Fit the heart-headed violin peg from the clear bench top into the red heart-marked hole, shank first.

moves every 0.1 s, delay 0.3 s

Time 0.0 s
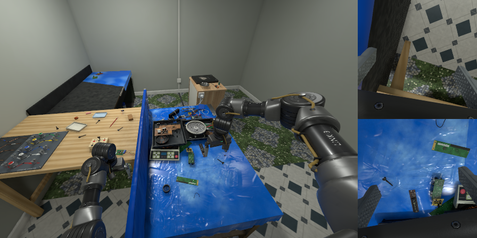C536 R550650375500600500403500475110e594557340 L416671350500600500403500475110e429630275

hold
B500500505
B500500518
R499500500 L499500499 B500500536
R497499500 B500500552
R495499500 L496501499 B500500563
B500500568
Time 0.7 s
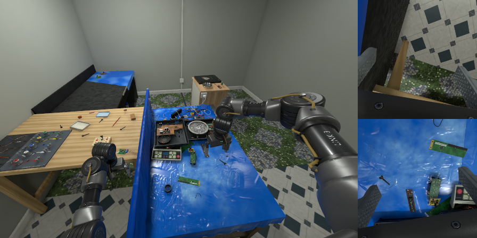C536 R550650375500600500403500475110e593557340 L416670350500600500403500475110e428630275

B500500567
B500500562
B500500550
B500500535
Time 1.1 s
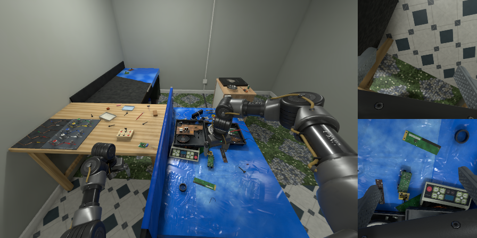C536 R550650375500600500403500475110e594557340 L416671349500600500403500475110e429630275

R502500500 B500500518
R503500500 L502499501
hold
hold
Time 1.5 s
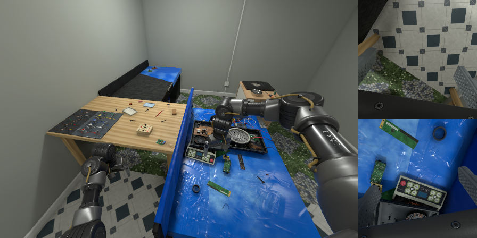C536 R550650375500600500403500475110e594557340 L416671349500600500403500475110e429630275

hold
R499500499
hold
hold
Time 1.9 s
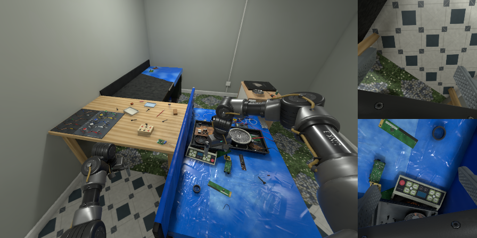C536 R550650375500600500403500475110e593557340 L416670350500600500403500475110e428630275

L501500500
hold
hold
R504500500499496500500
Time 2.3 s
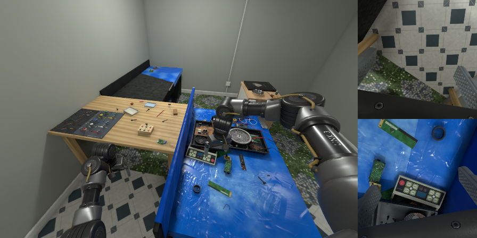C536 R550650374500600500403500475110e594557340 L416671350500600500403500475110e429630275

R509500500498492499500
R516500499497486499500
R522501499496481498496
R529501499495476497500
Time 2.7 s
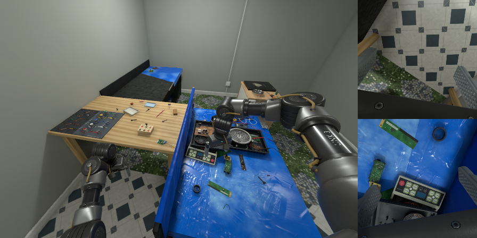C536 R552650375500600499405500470110e594557340 L417671350500600500403500475110e429630275

R531501500495473497493
R533501500494471496500
R533501500495471495500
R533501500495470494500e498491501
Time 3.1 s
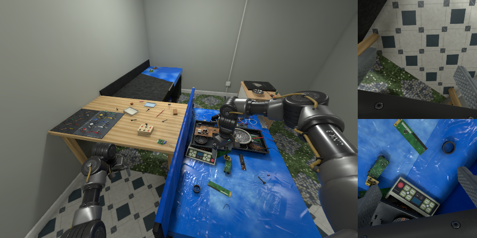C536 R562650374505600493419500442103e596555339 L416671350500600500403500475110e429630275

R533501500496470494496
R533500500497470493500
R533500500498471493500
R533501501498471493500
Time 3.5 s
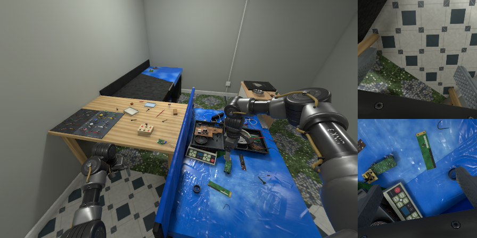C536 R575651374515598490449500414099e596552339 L416670350500600500403500475110e429630275

R532501501498470493496
R532501501499470493500
R532501500500471493500e521500490
R532502500501471493500e527504486
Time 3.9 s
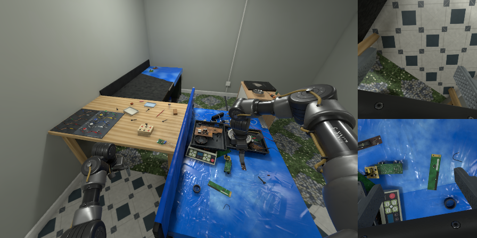C536 R588651375527596496487500401095e599550337 L416670350500600500403500475110e429630275

R532501500502470493495e532506482
R531502500503470493500e534509480
R531501501503470493500e537509475
R531502500504471494500e541511469 Le500501500
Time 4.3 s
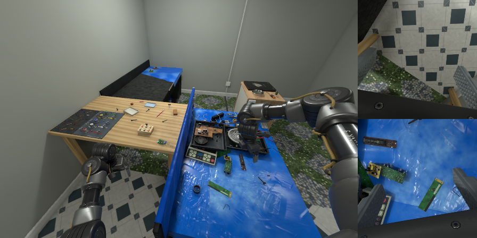C536 R601652375535593510528500404090e609551332 L416671350500600500403500475110e429630275

R530500500505471495496e544508463
R531501499505471495500e545511456
R531501499505470495500
R531501500506470496500
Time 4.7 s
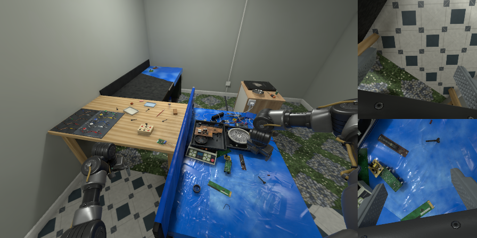C536 R613652375535589529564500423086e625554320 L417670350500600500403500475110e429630275

R530501500507470497496
R529502499507470498500
R530501499507470498500
R530501499508470499500
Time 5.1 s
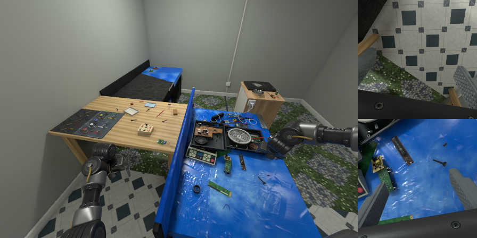C536 R626653375524584548589500455082e641558301 L416671350500600500403500475110e429630275

R530500499508470500495
R530501499508470501500
R529501499508470501500
R526501499507473502500
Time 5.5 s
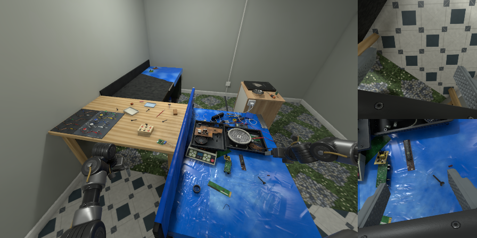C536 R638654375504579561600500494077e649559285 L416671350500600500403500475110e429630275

R523500499506476502500
R516500499504482501500
R511500498503488501497
R505500499502494501497e498506504
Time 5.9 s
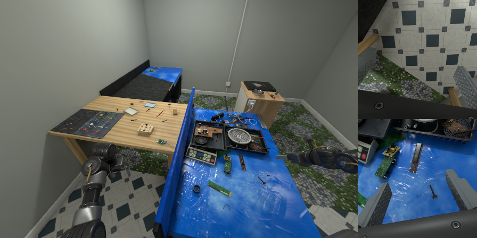C536 R647654374481573565596500527077e649560282 L416671350500600500403500475110e429630275

Re499504501
hold
hold
hold
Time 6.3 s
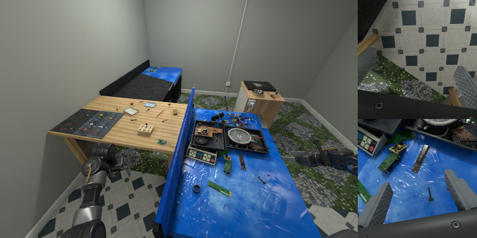C536 R652654374470570564591500542074e648562285 L416670350500600500403500475110e429630275

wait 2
R500501500 L500501500
R500504500e500505499 L500504500e500504500
R500509499e501510498 L500509500e500510500
R500515499e501515498 L499515500e500516500
R500519500e500520499 L500520500e500520500
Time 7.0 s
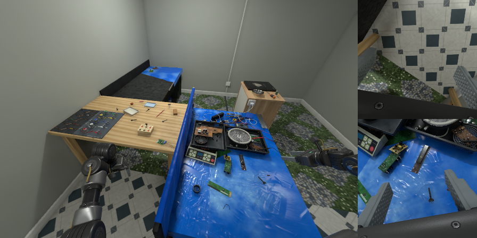C536 R652655374470570565591500542074e648563285 L417671350500600500403500475110e429630275

R500524500e499523501 L500524500e500522500
R500529500e498526504 L500528500e499524499
R500527500e498526503 L500528500e499524499
R500524500e500523501 L500525500e500523500
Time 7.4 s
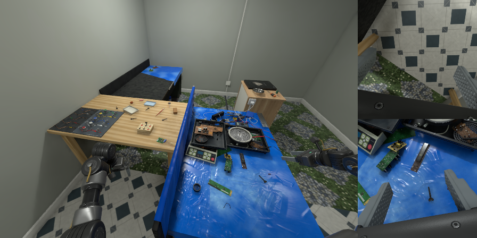C536 R652655374470570565591500542074e648564285 L416671350500600500403500475110e429631275

R500521499e500522499 L500522500e501523500
R499522500e500523499 L500522499e500523500
R500522500e500523500 L500522499e500522500
R500522500e500522500 L499522500e500522500
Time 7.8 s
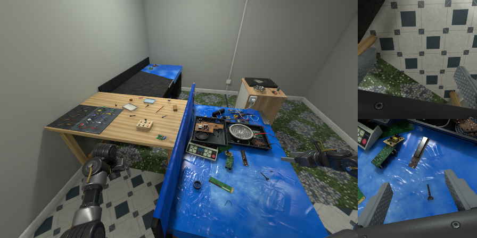C536 R652656374470570565591500542074e648565286 L416672350500600500403500475110e428631275

R500522500e500522500 L500522500e500523500
R500522500e500522499 L500521500e500523500
R500522499e500522500 L500522500e500522500
R500521500e500521500 L500522500e500522500
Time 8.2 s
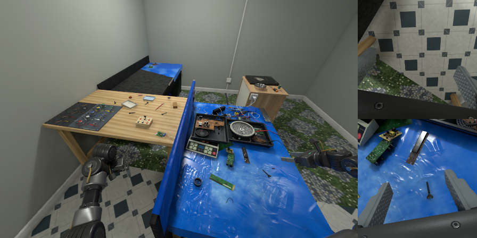C536 R652656374470570565591500542074e648565286 L416672350500600500403500475110e428631275

R500522500e500522500 L499523500e500522500
R499523500e500523500 L499523500e500523500
R499523500e500523499 L500523500e500523500
R500522500e500522499 L500521500e500523500
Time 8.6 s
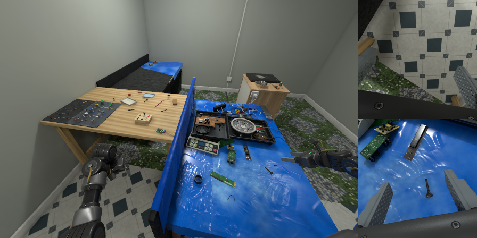C536 R652656374470570565591500542074e648565286 L416672350500600500403500475110e428631275

R501522499e500522500 L500522500e500523500
R500521500e500522500 L500522500e500523500
R499523500e500523500 L500524500e500523500
R499522500e500523499 L500522500e501523500
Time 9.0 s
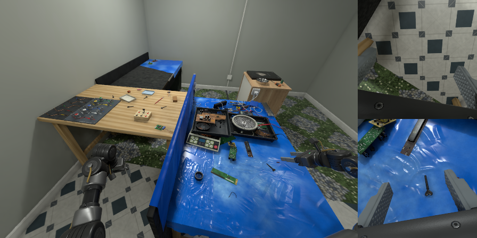C536 R652656374470571564591500542074e648564286 L416672350500600500403500475110e428631275

R500521500e501522499 L500521500e501523500
R501519499e501521497 L500519500e501523501
R500515500e502518496 L500516499e501520501
R500510500e501512497 L500510500e501513501
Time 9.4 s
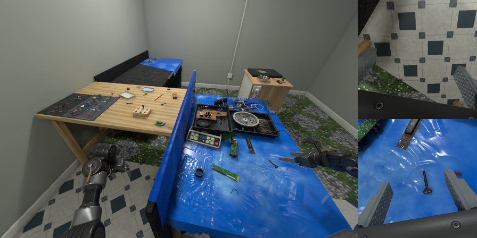C536 R652656374470570565591500542074e648564286 L416672350500600500403500475110e428631275

Re500506499
L499501500
hold
hold
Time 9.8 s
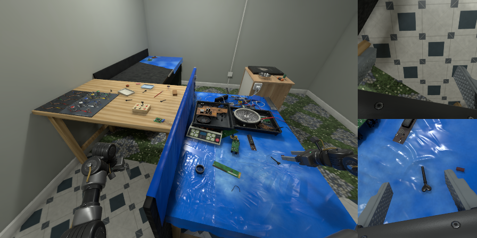C536 R652654374470570565591500542074e648563285 L417670350500600500403500475110e429630275

hold
R499507501500500500494
R499514504500500500476
R499526507
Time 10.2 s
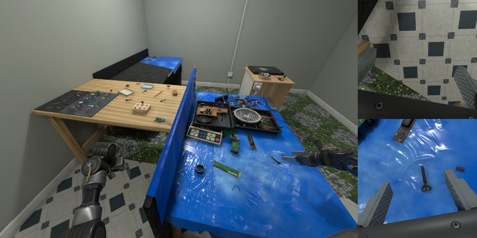C536 R652654374470570565591500542074e648563285 L416671350500600500403500475110e429630275

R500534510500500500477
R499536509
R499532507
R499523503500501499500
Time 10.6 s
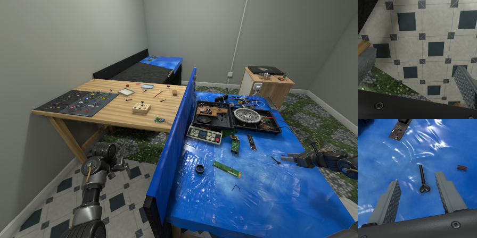C536 R652663376470570564591500542040e644570292 L416671350500600500403500475110e429630275

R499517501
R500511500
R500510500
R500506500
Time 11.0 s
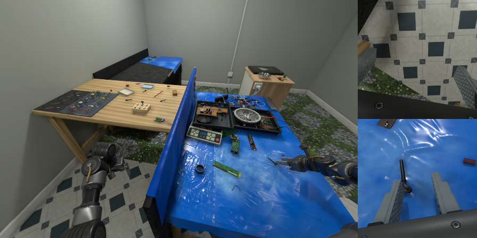C536 R651673378471571564591500541040e639580297 L416671350500600500403500475110e429630275

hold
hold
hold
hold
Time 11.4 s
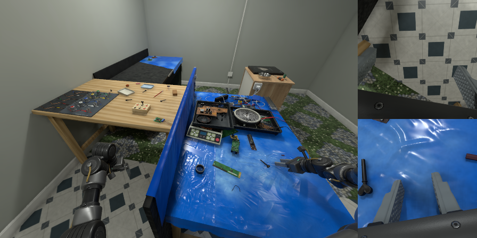C536 R651676378471571564591500541040e638584297 L416671350500600500403500475110e429630275

R496495499
R491490497
R481483495
R471482491500499500500
R462486488500497500500
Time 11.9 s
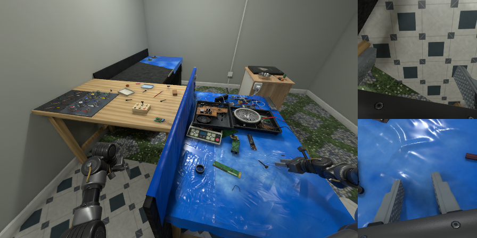C536 R650675378471571564591500541040e639580297 L416671350500600500403500475110e429630275

R457494487500495501500
R462503489500495501500
R471509492
R485512495499498500500
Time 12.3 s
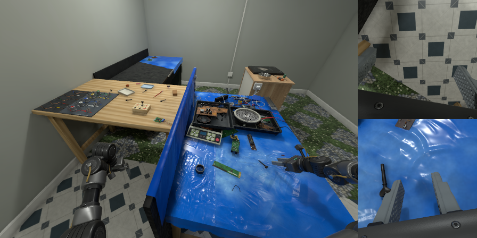C536 R639669374470571564590499543040e644569292 L416671350500600500403500475110e429630275

R493512497
R499511499
R500510500
R501506500
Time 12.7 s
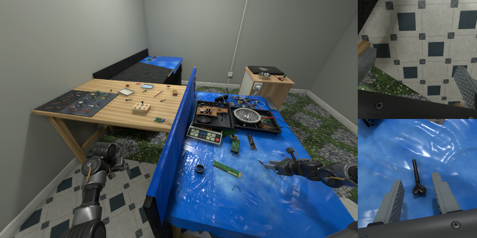C536 R629672371467571562588500547040e644571293 L416671350500600500403500475110e429630275

hold
R500500500
hold
hold
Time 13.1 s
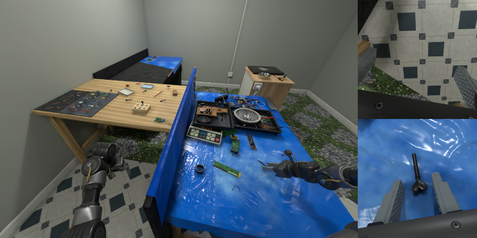C536 R629676371467571562588500547040e643573294 L416671350500600500403500475110e429630275

hold
R500501500500500500460
hold
hold
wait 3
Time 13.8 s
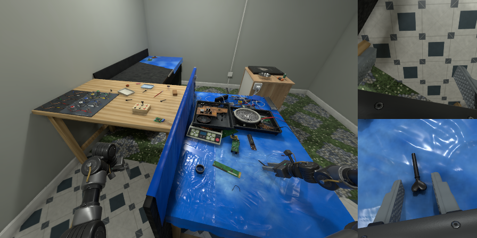C536 R629676372467571562588500547025e642573295 L416671350500600500403500475110e429630275

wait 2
R500499500
R500494500
R499486500
R499474500501501500500
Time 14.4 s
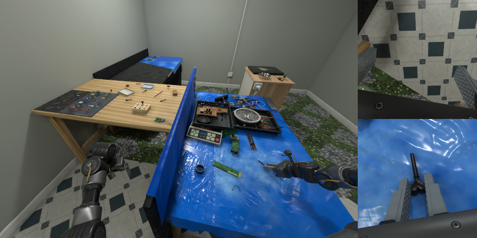C536 R629676372467571562588500547021e643573294 L416671350500600500403500475110e429630275

R498463501501502500500
R494455502500505500500
R489452504499508500500
R485449505500511500500
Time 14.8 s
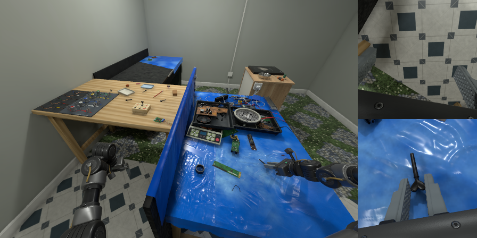C536 R628669371467571563589500546021e646567289 L416671350500600500403500475110e429630275

R483448506500513500500
R482447506500514500500
R482447506500514500500
R482447506500514500500
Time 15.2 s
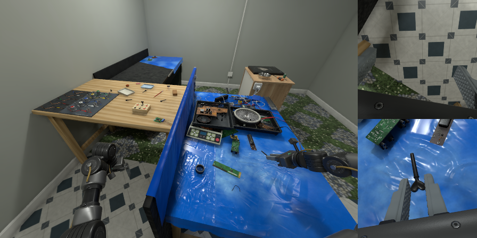C536 R624650373476571566594500535021e651558279 L416671350500600500403500475110e429630275

R481447506499514500500
R481447506499515500500
R481448507500515500500
R481447507500515500500
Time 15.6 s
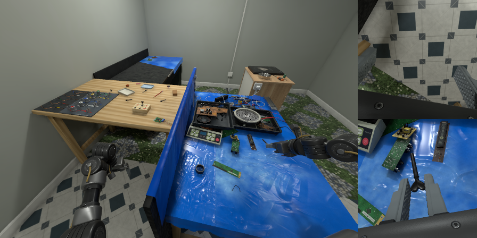C536 R617628375489571570599500516021e652555275 L416671350500600500403500475110e429630275

R481448507499514500500
R483451506499514500500
R484456506499513500500e480484544 Le501500500
R485463505500511500500e480475537
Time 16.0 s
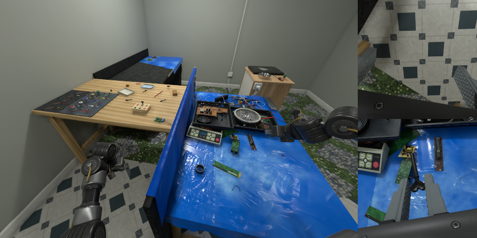C536 R609607377503570571600500496021e649554285 L416671350500600500403500475110e429630275

R489473504500508500500e484467524
R493482502499506500500e488467514
R496484501499505500500e489468509
R495485501499504500500e489471508
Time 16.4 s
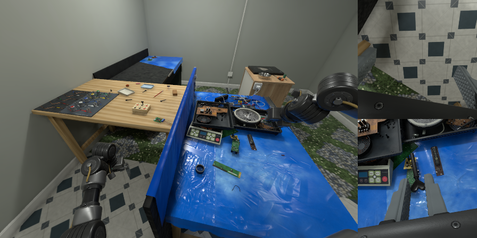C536 R604591379514570570598500480021e642546298 L416671350500600500403500475110e429630275

R495485502500504500500e489473507
R495485502500504500500e488475507
R496486501500504500500e490478505
hold
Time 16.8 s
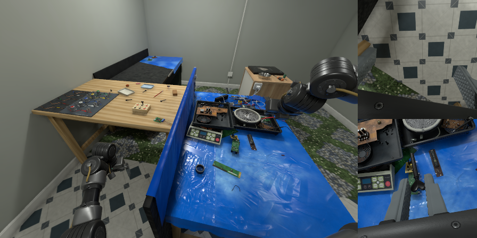C536 R602584380518571568597500474021e638534301 L416670350500600500403500475110e429630275

R499497500
hold
hold
hold
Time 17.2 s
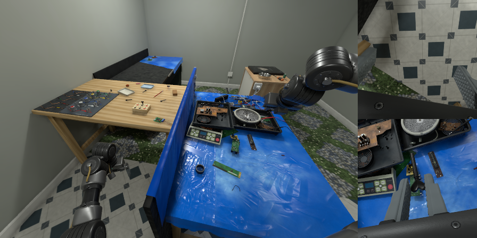C536 R601580380521571567595500470021e636528302 L417671350500600500403500475110e429630275

B500500503
B500500509
B500500517
B500500524
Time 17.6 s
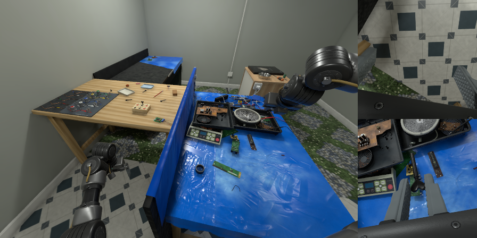C536 R600580380521571567595500470021e636528302 L416671350500600500403500475110e429630275

R498500500 L499501499 B500500532
L499500499 B500500539
R498499501 B500500546
L499500500 B500500552
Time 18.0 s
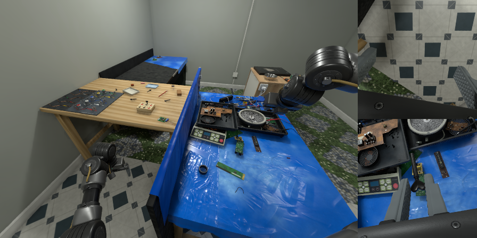C536 R600580380521571567595500470021e634528304 L416671350500600500403500475110e428630274

L499500500 B500500558
R499500500 B500500563
L499500499 B500500569
B500500573
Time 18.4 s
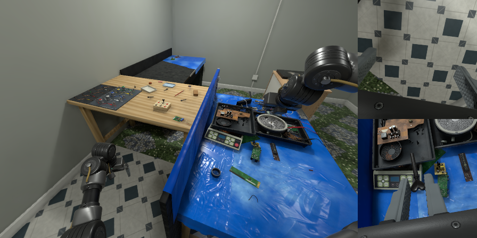C536 R600580381521571567595500470021e633528305 L416671349500600500403500475110e427630273

B500500578
L499500500 B500500579
R499499500 B500500583
B500500585
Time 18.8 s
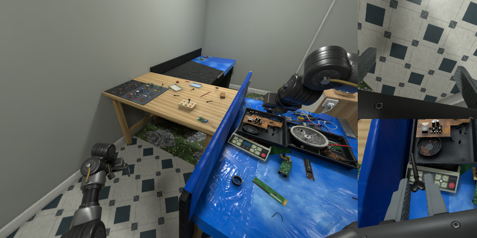C536 R600580381521571567595500470021e633528306 L416671349500600500403500475110e427630273

B500500587
B500500587
B500500588
B500500587
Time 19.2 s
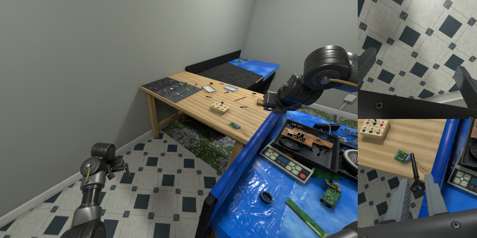C536 R600580381521571567595500470021e635528303 L416671349500600500403500475110e428630275

B500500586
B500500583
B500500581
R500500499 B500500578
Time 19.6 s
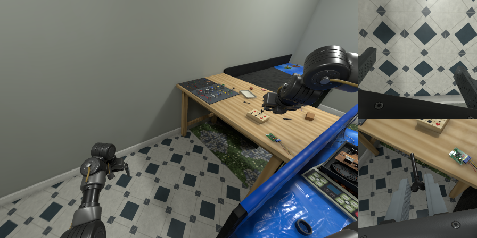C536 R600580381521571567595500470021e632528307 L416671349500600500403500475110e427630273

B500500572
B500500567
B500500563
L501499500 B500500559
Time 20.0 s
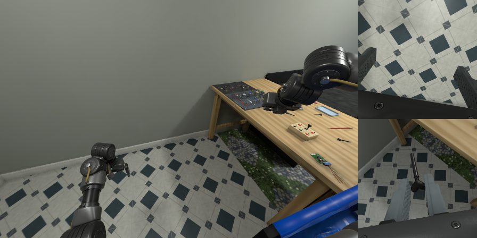C536 R600580381521571567595500470021e633528306 L416671349500600500403500475110e427630273

B500500551
R501499499 B500500544
B500500538
B500500531
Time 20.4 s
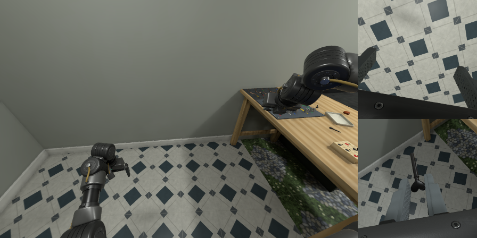C536 R600580381521571567595500470021e634528305 L416671349500600500403500475110e428630274

L501500500 B500500523
R501500499 B500500516
L501500501 B500500508
hold
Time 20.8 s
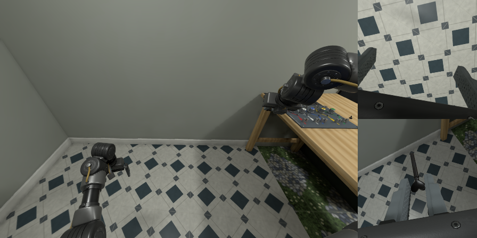C536 R600580380521571567595500470021e635528303 L416671349500600500403500475110e428630275

R501500499 L501499500 B502500498
hold
hold
hold
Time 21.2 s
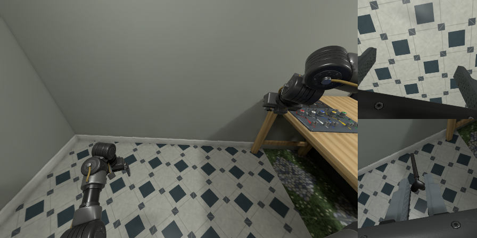C536 R600580380521571567595500470021e636528302 L416671350500600500403500475110e429630276

hold
hold
hold
hold
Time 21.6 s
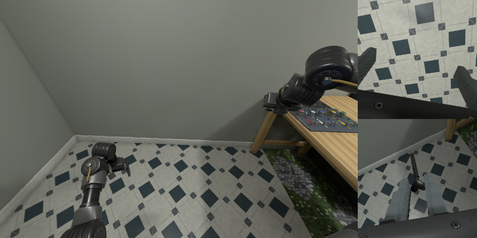C536 R600580380521571567595500470021e636528302 L417671350500600500403500475110e429630275

hold
hold
hold
hold
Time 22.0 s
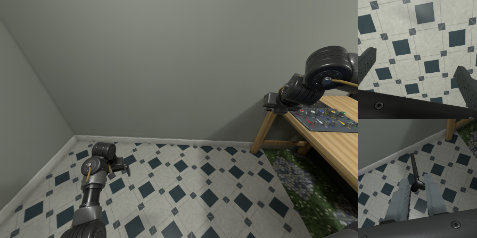C536 R600580380521571567595500470021e636528302 L416671350500600500403500475110e429630275

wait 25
B499500498
B491500489
B478501473
R503498496 L502498498 B464501456
R505497492 L504495497 B454502443
B447503435
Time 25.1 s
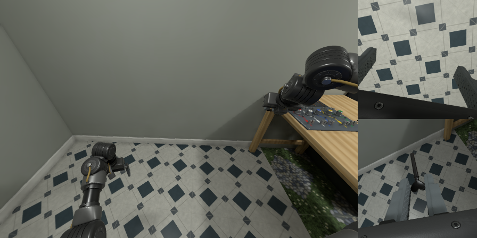C537 R601581380521571567595500470021e637528300 L417672349500600499403500475110e430630273

B445504431
R499499500 L499501500 B448503436
B455502446
B466501460
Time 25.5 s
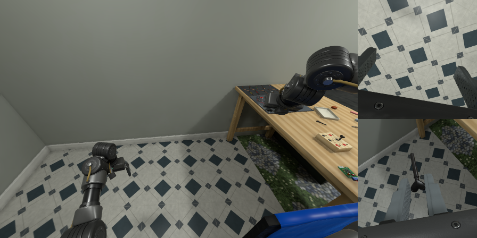C536 R601580380521571567595501470021e635529302 L416670350500600500403500475110e428630276

R496501503 L498502501 B479501475
R496501504 B493500493
R496502506 L497503502 B500500509
B501500521
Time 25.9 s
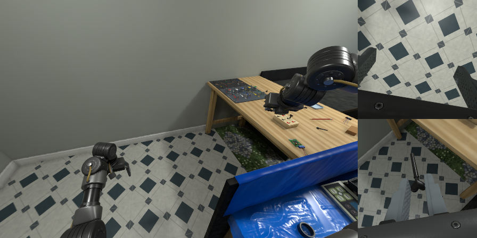C536 R601580380521571568595501470021e636529303 L416670351500600500403500475110e428630277

B500500531
R499498497 L499498497 B500500541
R499498498 B500500551
R498500501 B500500560
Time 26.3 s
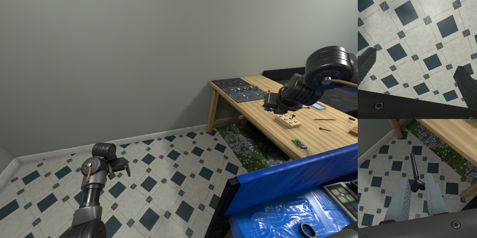C537 R600580380521571567595500470021e636528302 L417671349500600500403500475110e429630275

L498502501 B500500567
R498500501 B501500574
L499499499 B500500578
B500500581
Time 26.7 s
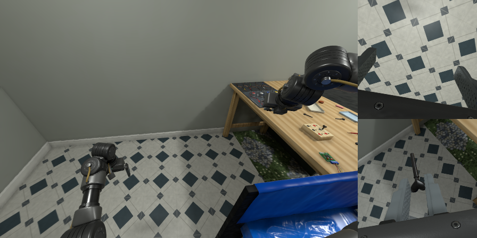C536 R600580380521571567595500470021e635528302 L416671349500600500403500475110e429630275

B500500582
B500500583
B500500582
B500500578
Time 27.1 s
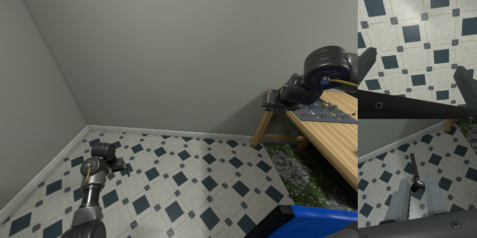C536 R600580381521571567595500470021e635528303 L416671349500600500403500475110e429630275

B500500574
B500500567
B500500561
B500500552
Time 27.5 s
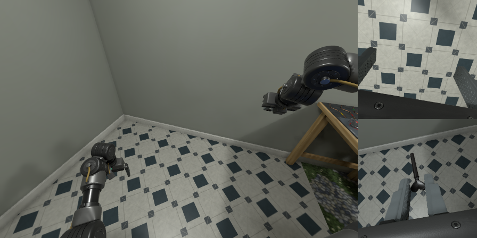C536 R600580380521571567595500470021e635528303 L416671349500600500403500475110e429630275

B500500542
R501499499 L501500500 B500500532
R502500499 B500500521
R502500499 B500500510
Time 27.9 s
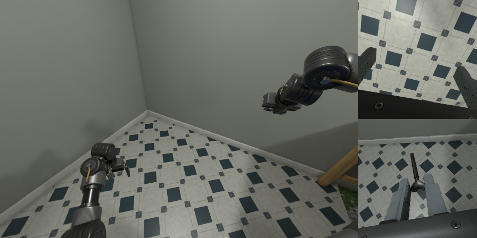C536 R600580380521571567595500470021e635528303 L416671349500600500403500475110e429630275

R502500498 L502499501 B502500500
B506500493
B510500487
R500501502 B515500482
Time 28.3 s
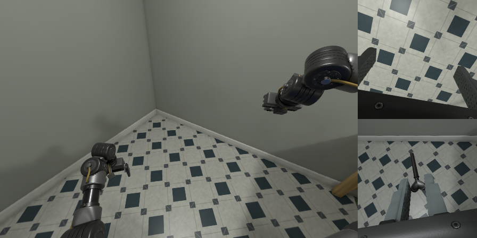C536 R600580380521571567595500470021e636528303 L416671350500600500403500475110e429630275

B520500476
B525500470
R501501500 B529499465
B534499460
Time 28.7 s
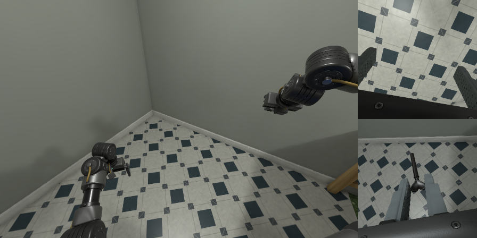C536 R600580380521571567595500470021e636529303 L417671350500600500403500475110e429630276

L501500501 B539499455
B542498452
R500500501 B546498445
B550497441
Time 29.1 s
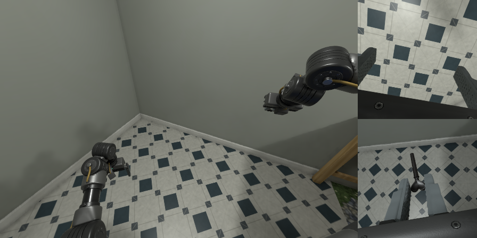C536 R601580380521571567595500470021e636529302 L417671350500600500403500475110e429630276

L501500500 B554497438
R501501501 B557497435
B561496431
B563496427
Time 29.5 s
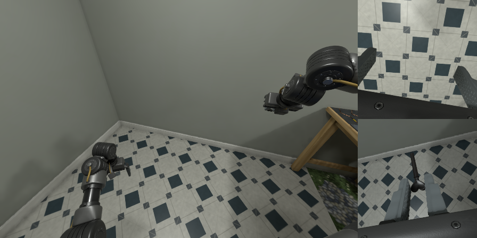C536 R601580380521571567595500470021e636529302 L417671350500600500403500475110e429630276

R501500499 L501499500 B567495423
B568495422
B571495419
R501500500 B573494417
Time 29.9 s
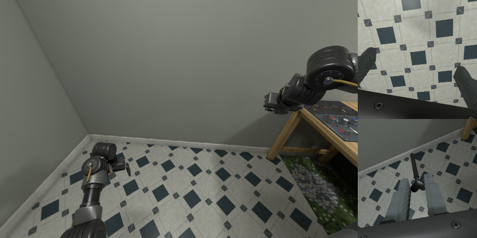C536 R601580380521571567595500470021e636529302 L417671350500600500403500475110e429630276

B574494415
B576494413
B577494413
R501501500 B578493411
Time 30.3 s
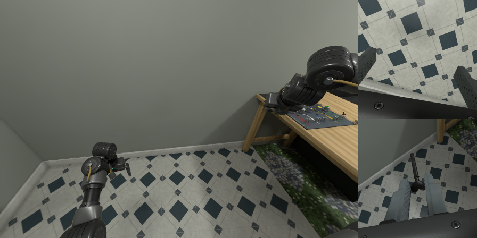C536 R601580380521571567595500470021e637529302 L417671350500600500403500475110e430630275

B577493412
B578493411
B577493412
L501500500 B576493414
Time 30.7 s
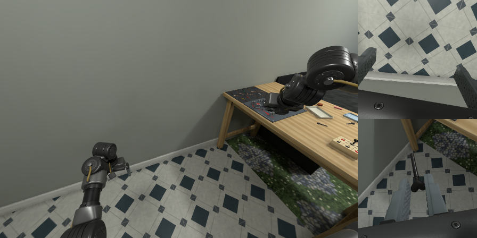C536 R601580380521571567595500470021e637529301 L417671350500600500403500475110e429630275

B575493415
B575494416
B574494418
B571494420
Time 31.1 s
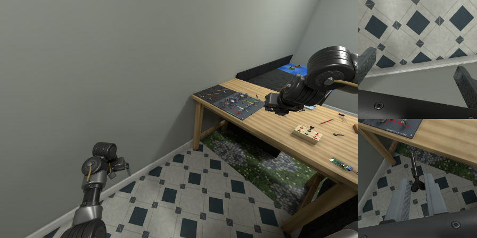C536 R601580380521571567595500470021e637529301 L417671350500600500403500475110e429630275

B570494420
B566494425
R501499499 B564495427
B562495430
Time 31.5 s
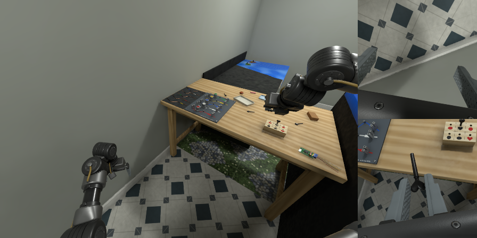C536 R601580380521571567595500470021e637529301 L417671350500600500403500475110e429630275

B559495436
B556496438
R500500500 L500499499 B551496445
B547497449
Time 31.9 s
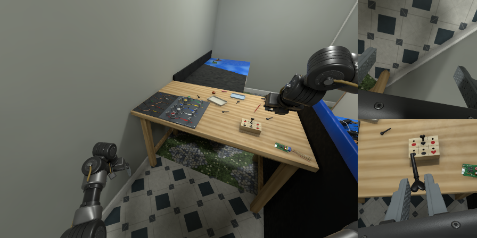C536 R601580380521571567595500470021e637529301 L417671350500600500403500475110e429630275

B544497454
B540498460
B536498464
L499500500 B531499469
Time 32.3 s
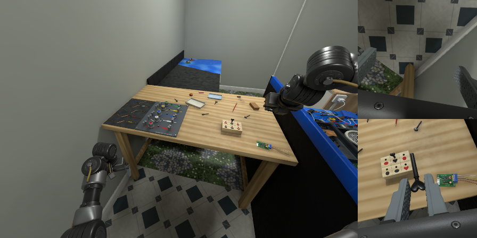C536 R601580380521571567595500470021e636529302 L417671350500600500403500475110e429630275

R499499499 B526499475
B522499480
B518499484
R499500500 L499499498 B513499489
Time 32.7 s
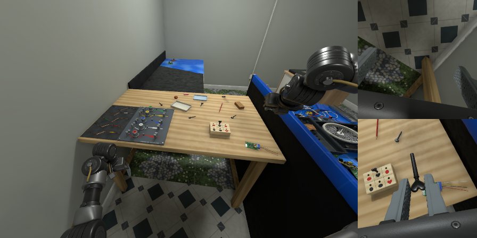C536 R601580380521571567595500470021e636529301 L417671350500600500403500475110e429630275

B508500494
hold
hold
hold
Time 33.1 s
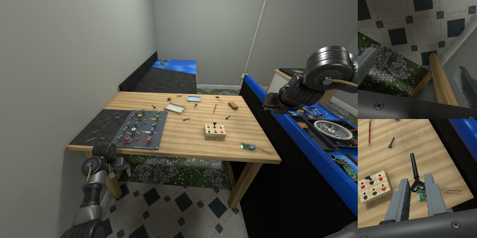C537 R600580380521571567595500470021e636529302 L416671349500600500403500475110e429630275

L500500500
hold
hold
hold
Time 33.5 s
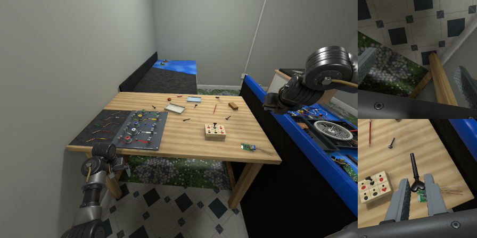C536 R600580380521571567595500470021e636529302 L417671350500600500403500475110e429630275

hold
hold
hold
R498503501499502503500
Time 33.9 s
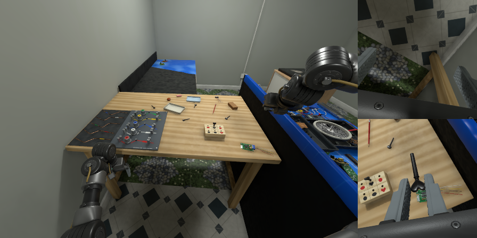C536 R600580380521571567595500470021e636529302 L417671350500600500403500475110e429630275

R496506502498504506500e496495503
R492511505497508511500e494493505
R489515507496511516500e494495506
R486520509495514520500
R484522510494515523500
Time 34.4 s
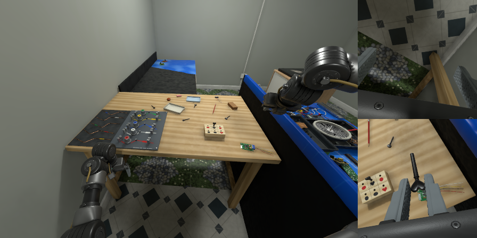C536 R599582381520573565594505466021e634527303 L416671350500600500403500475110e429630275

R483522511494516525500
R483521511494517525500
R484519510494518524500
R484519511494518524500
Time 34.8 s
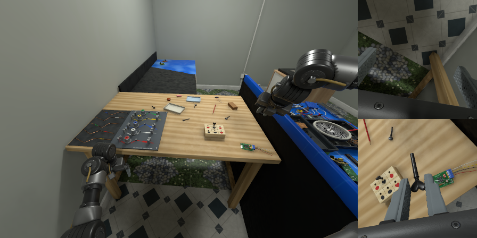C536 R594590384510582556581527448021e632529307 L416671350500600500403500475110e429630275

R484518512494518523500
R485517513494518523500
R485516513493519523500
R487515513493519523500
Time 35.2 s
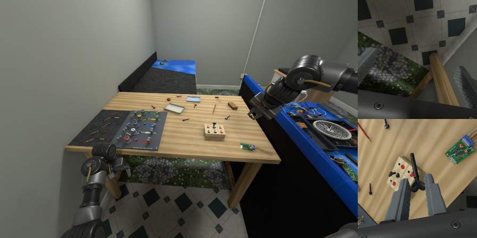C536 R587598389494587549553544427021e631533311 L417671350500600500403500475110e429630275

R488514514493519522500
R489513515492519523500
R489512516492519523500
R490512517491518522500
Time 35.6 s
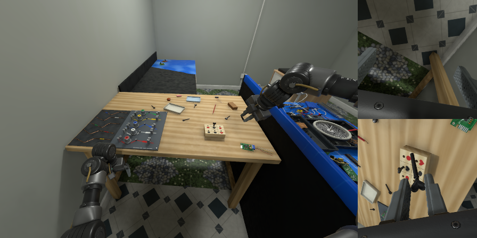C536 R582605394479587544517547414021e630538314 L417671350500600500403500475110e429630275

R492511517491518522500
R494511517491518522500
R496510516490518522500
R498510516490518521500
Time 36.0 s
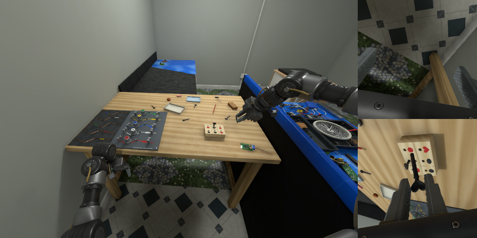C536 R577610401463584540480536409021e628543317 L416671350500600500403500475110e429630275

R500513515490517521500
R500517513491515519500
R500523509494510513500e497517504
R500526504e497514503
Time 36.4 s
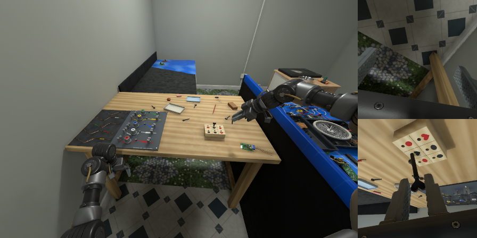C536 R576613407450577540453515413021e626549319 L416671350500600500403500475110e429630275

R500524501500501501500e497510502
R500518500
R500510500
hold
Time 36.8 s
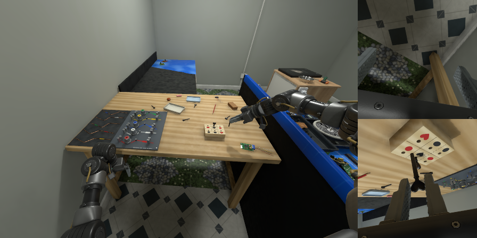C536 R576623411443571541440498420021e625556321 L416671349500600500403500475110e429630275

R500499500500500500500
hold
hold
hold
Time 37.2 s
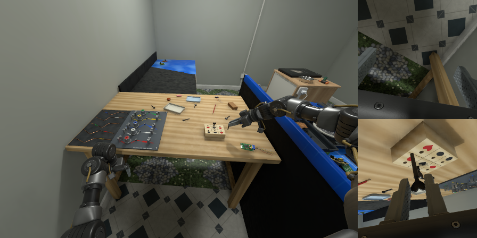C536 R576627411443571542440498420021e624558321 L416671350500600500403500475110e429630275

R496501501
R491502502
R484503503
R480503504
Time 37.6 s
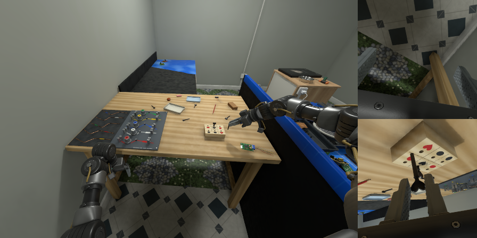C536 R576627411443571541440498420021e624558321 L416671350500600500403500475110e429630275

R481505504
R486507503
R492508502
R497507501
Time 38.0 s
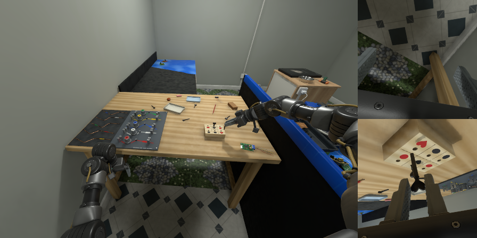C536 R569628413443571541440498420021e621559324 L417671350500600500403500475110e429630275

R500504500
hold
hold
hold
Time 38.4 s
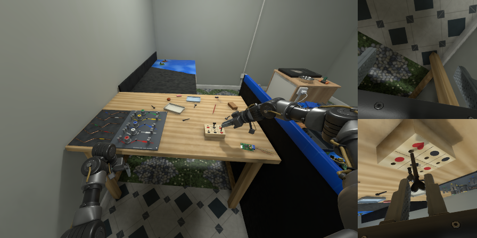C536 R567631413443571541440498420021e620560325 L416671350500600500403500475110e429630275

R500500500
R500501500
R500503500
R500505500
R500506500
R499506499
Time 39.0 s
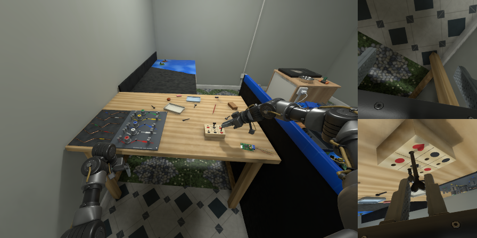C536 R567632413443571541440498420021e619561325 L416671350500600500403500475110e429630275

R500506499
R500506499
R500505500
R500505500
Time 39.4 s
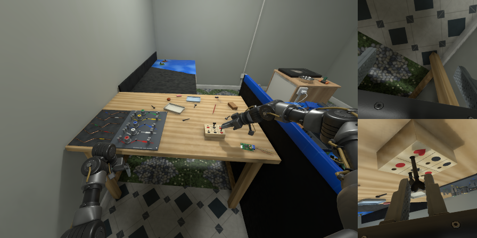C536 R567634413443571541440498420021e619562325 L416671350500600500403500475110e429630275

R500506500
R500506500
R499506500
R500505500
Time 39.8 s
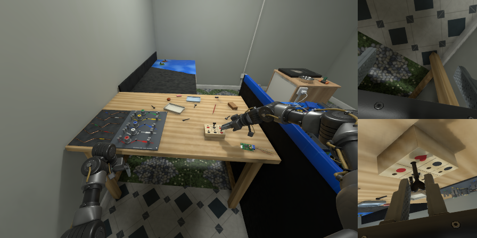C536 R567636413443571541440498420021e619563325 L416671350500600500403500475110e429630275

R500506499
R500505499
R500506500
R500506500
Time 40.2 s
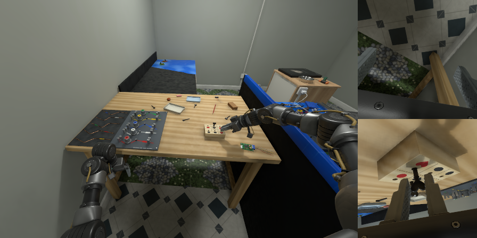C536 R567639413443571541440498420021e618565326 L416671350500600500403500475110e429630275

R500508500
R500500500
hold
hold
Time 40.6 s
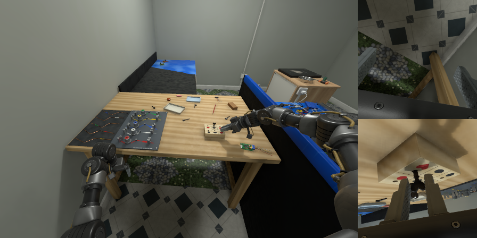C536 R567639414442570542440498420021e618566326 L417671350500600500403500475110e429630276

hold
hold
hold
R500500500500500500511
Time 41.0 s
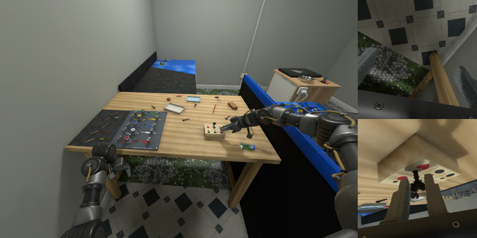C536 R567639413443571541440498420021e618565326 L416671349500600500403500475110e429630275

hold
R500500499
hold
R501497499
R503491498
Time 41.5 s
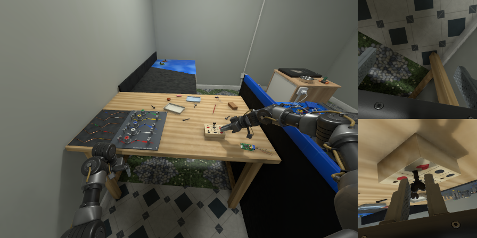C536 R567639413443571541440498420032e618565326 L416671350500600500403500475110e429630275

R506484496
R508478494
R515475489
R524475482
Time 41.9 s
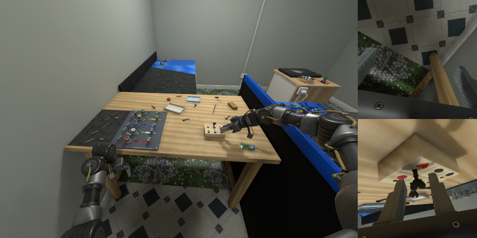C536 R568637413443571541440498420032e620564324 L417671349500600500403500475110e429630275

R531477477
R531479476
R526484479
R518489485
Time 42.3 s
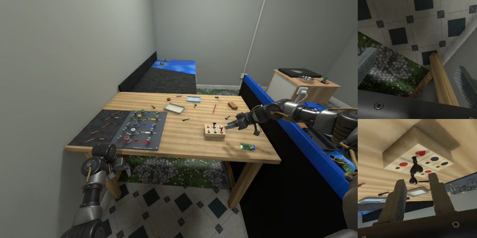C536 R575628407443571542439498420032e629558317 L417671349500600500403500475110e429630275

R510494492
R504498497
hold
hold
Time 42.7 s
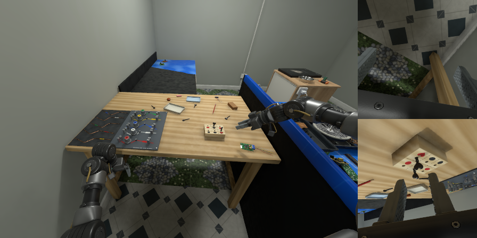C536 R584622401443571542439498420032e634556310 L416671350500600500403500475110e429630275

hold
hold
hold
hold
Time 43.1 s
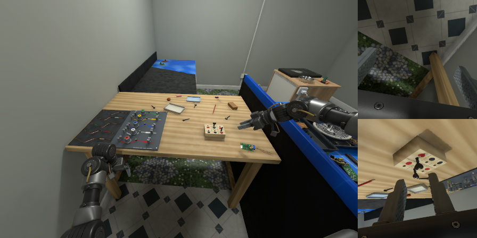C536 R585622400443571542440498420032e635556309 L416671350500600500403500475110e429630275

hold
hold
hold
hold
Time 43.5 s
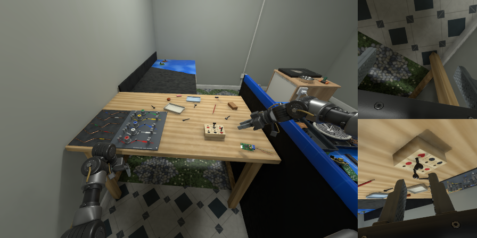C536 R585622400443571541440498420032e635556309 L416671350500600500403500475110e429630275

hold
hold
hold
hold
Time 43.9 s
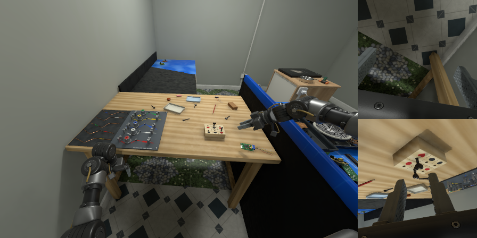C536 R585622400443571541440498420032e635556309 L416671350500600500403500475110e429630275

done
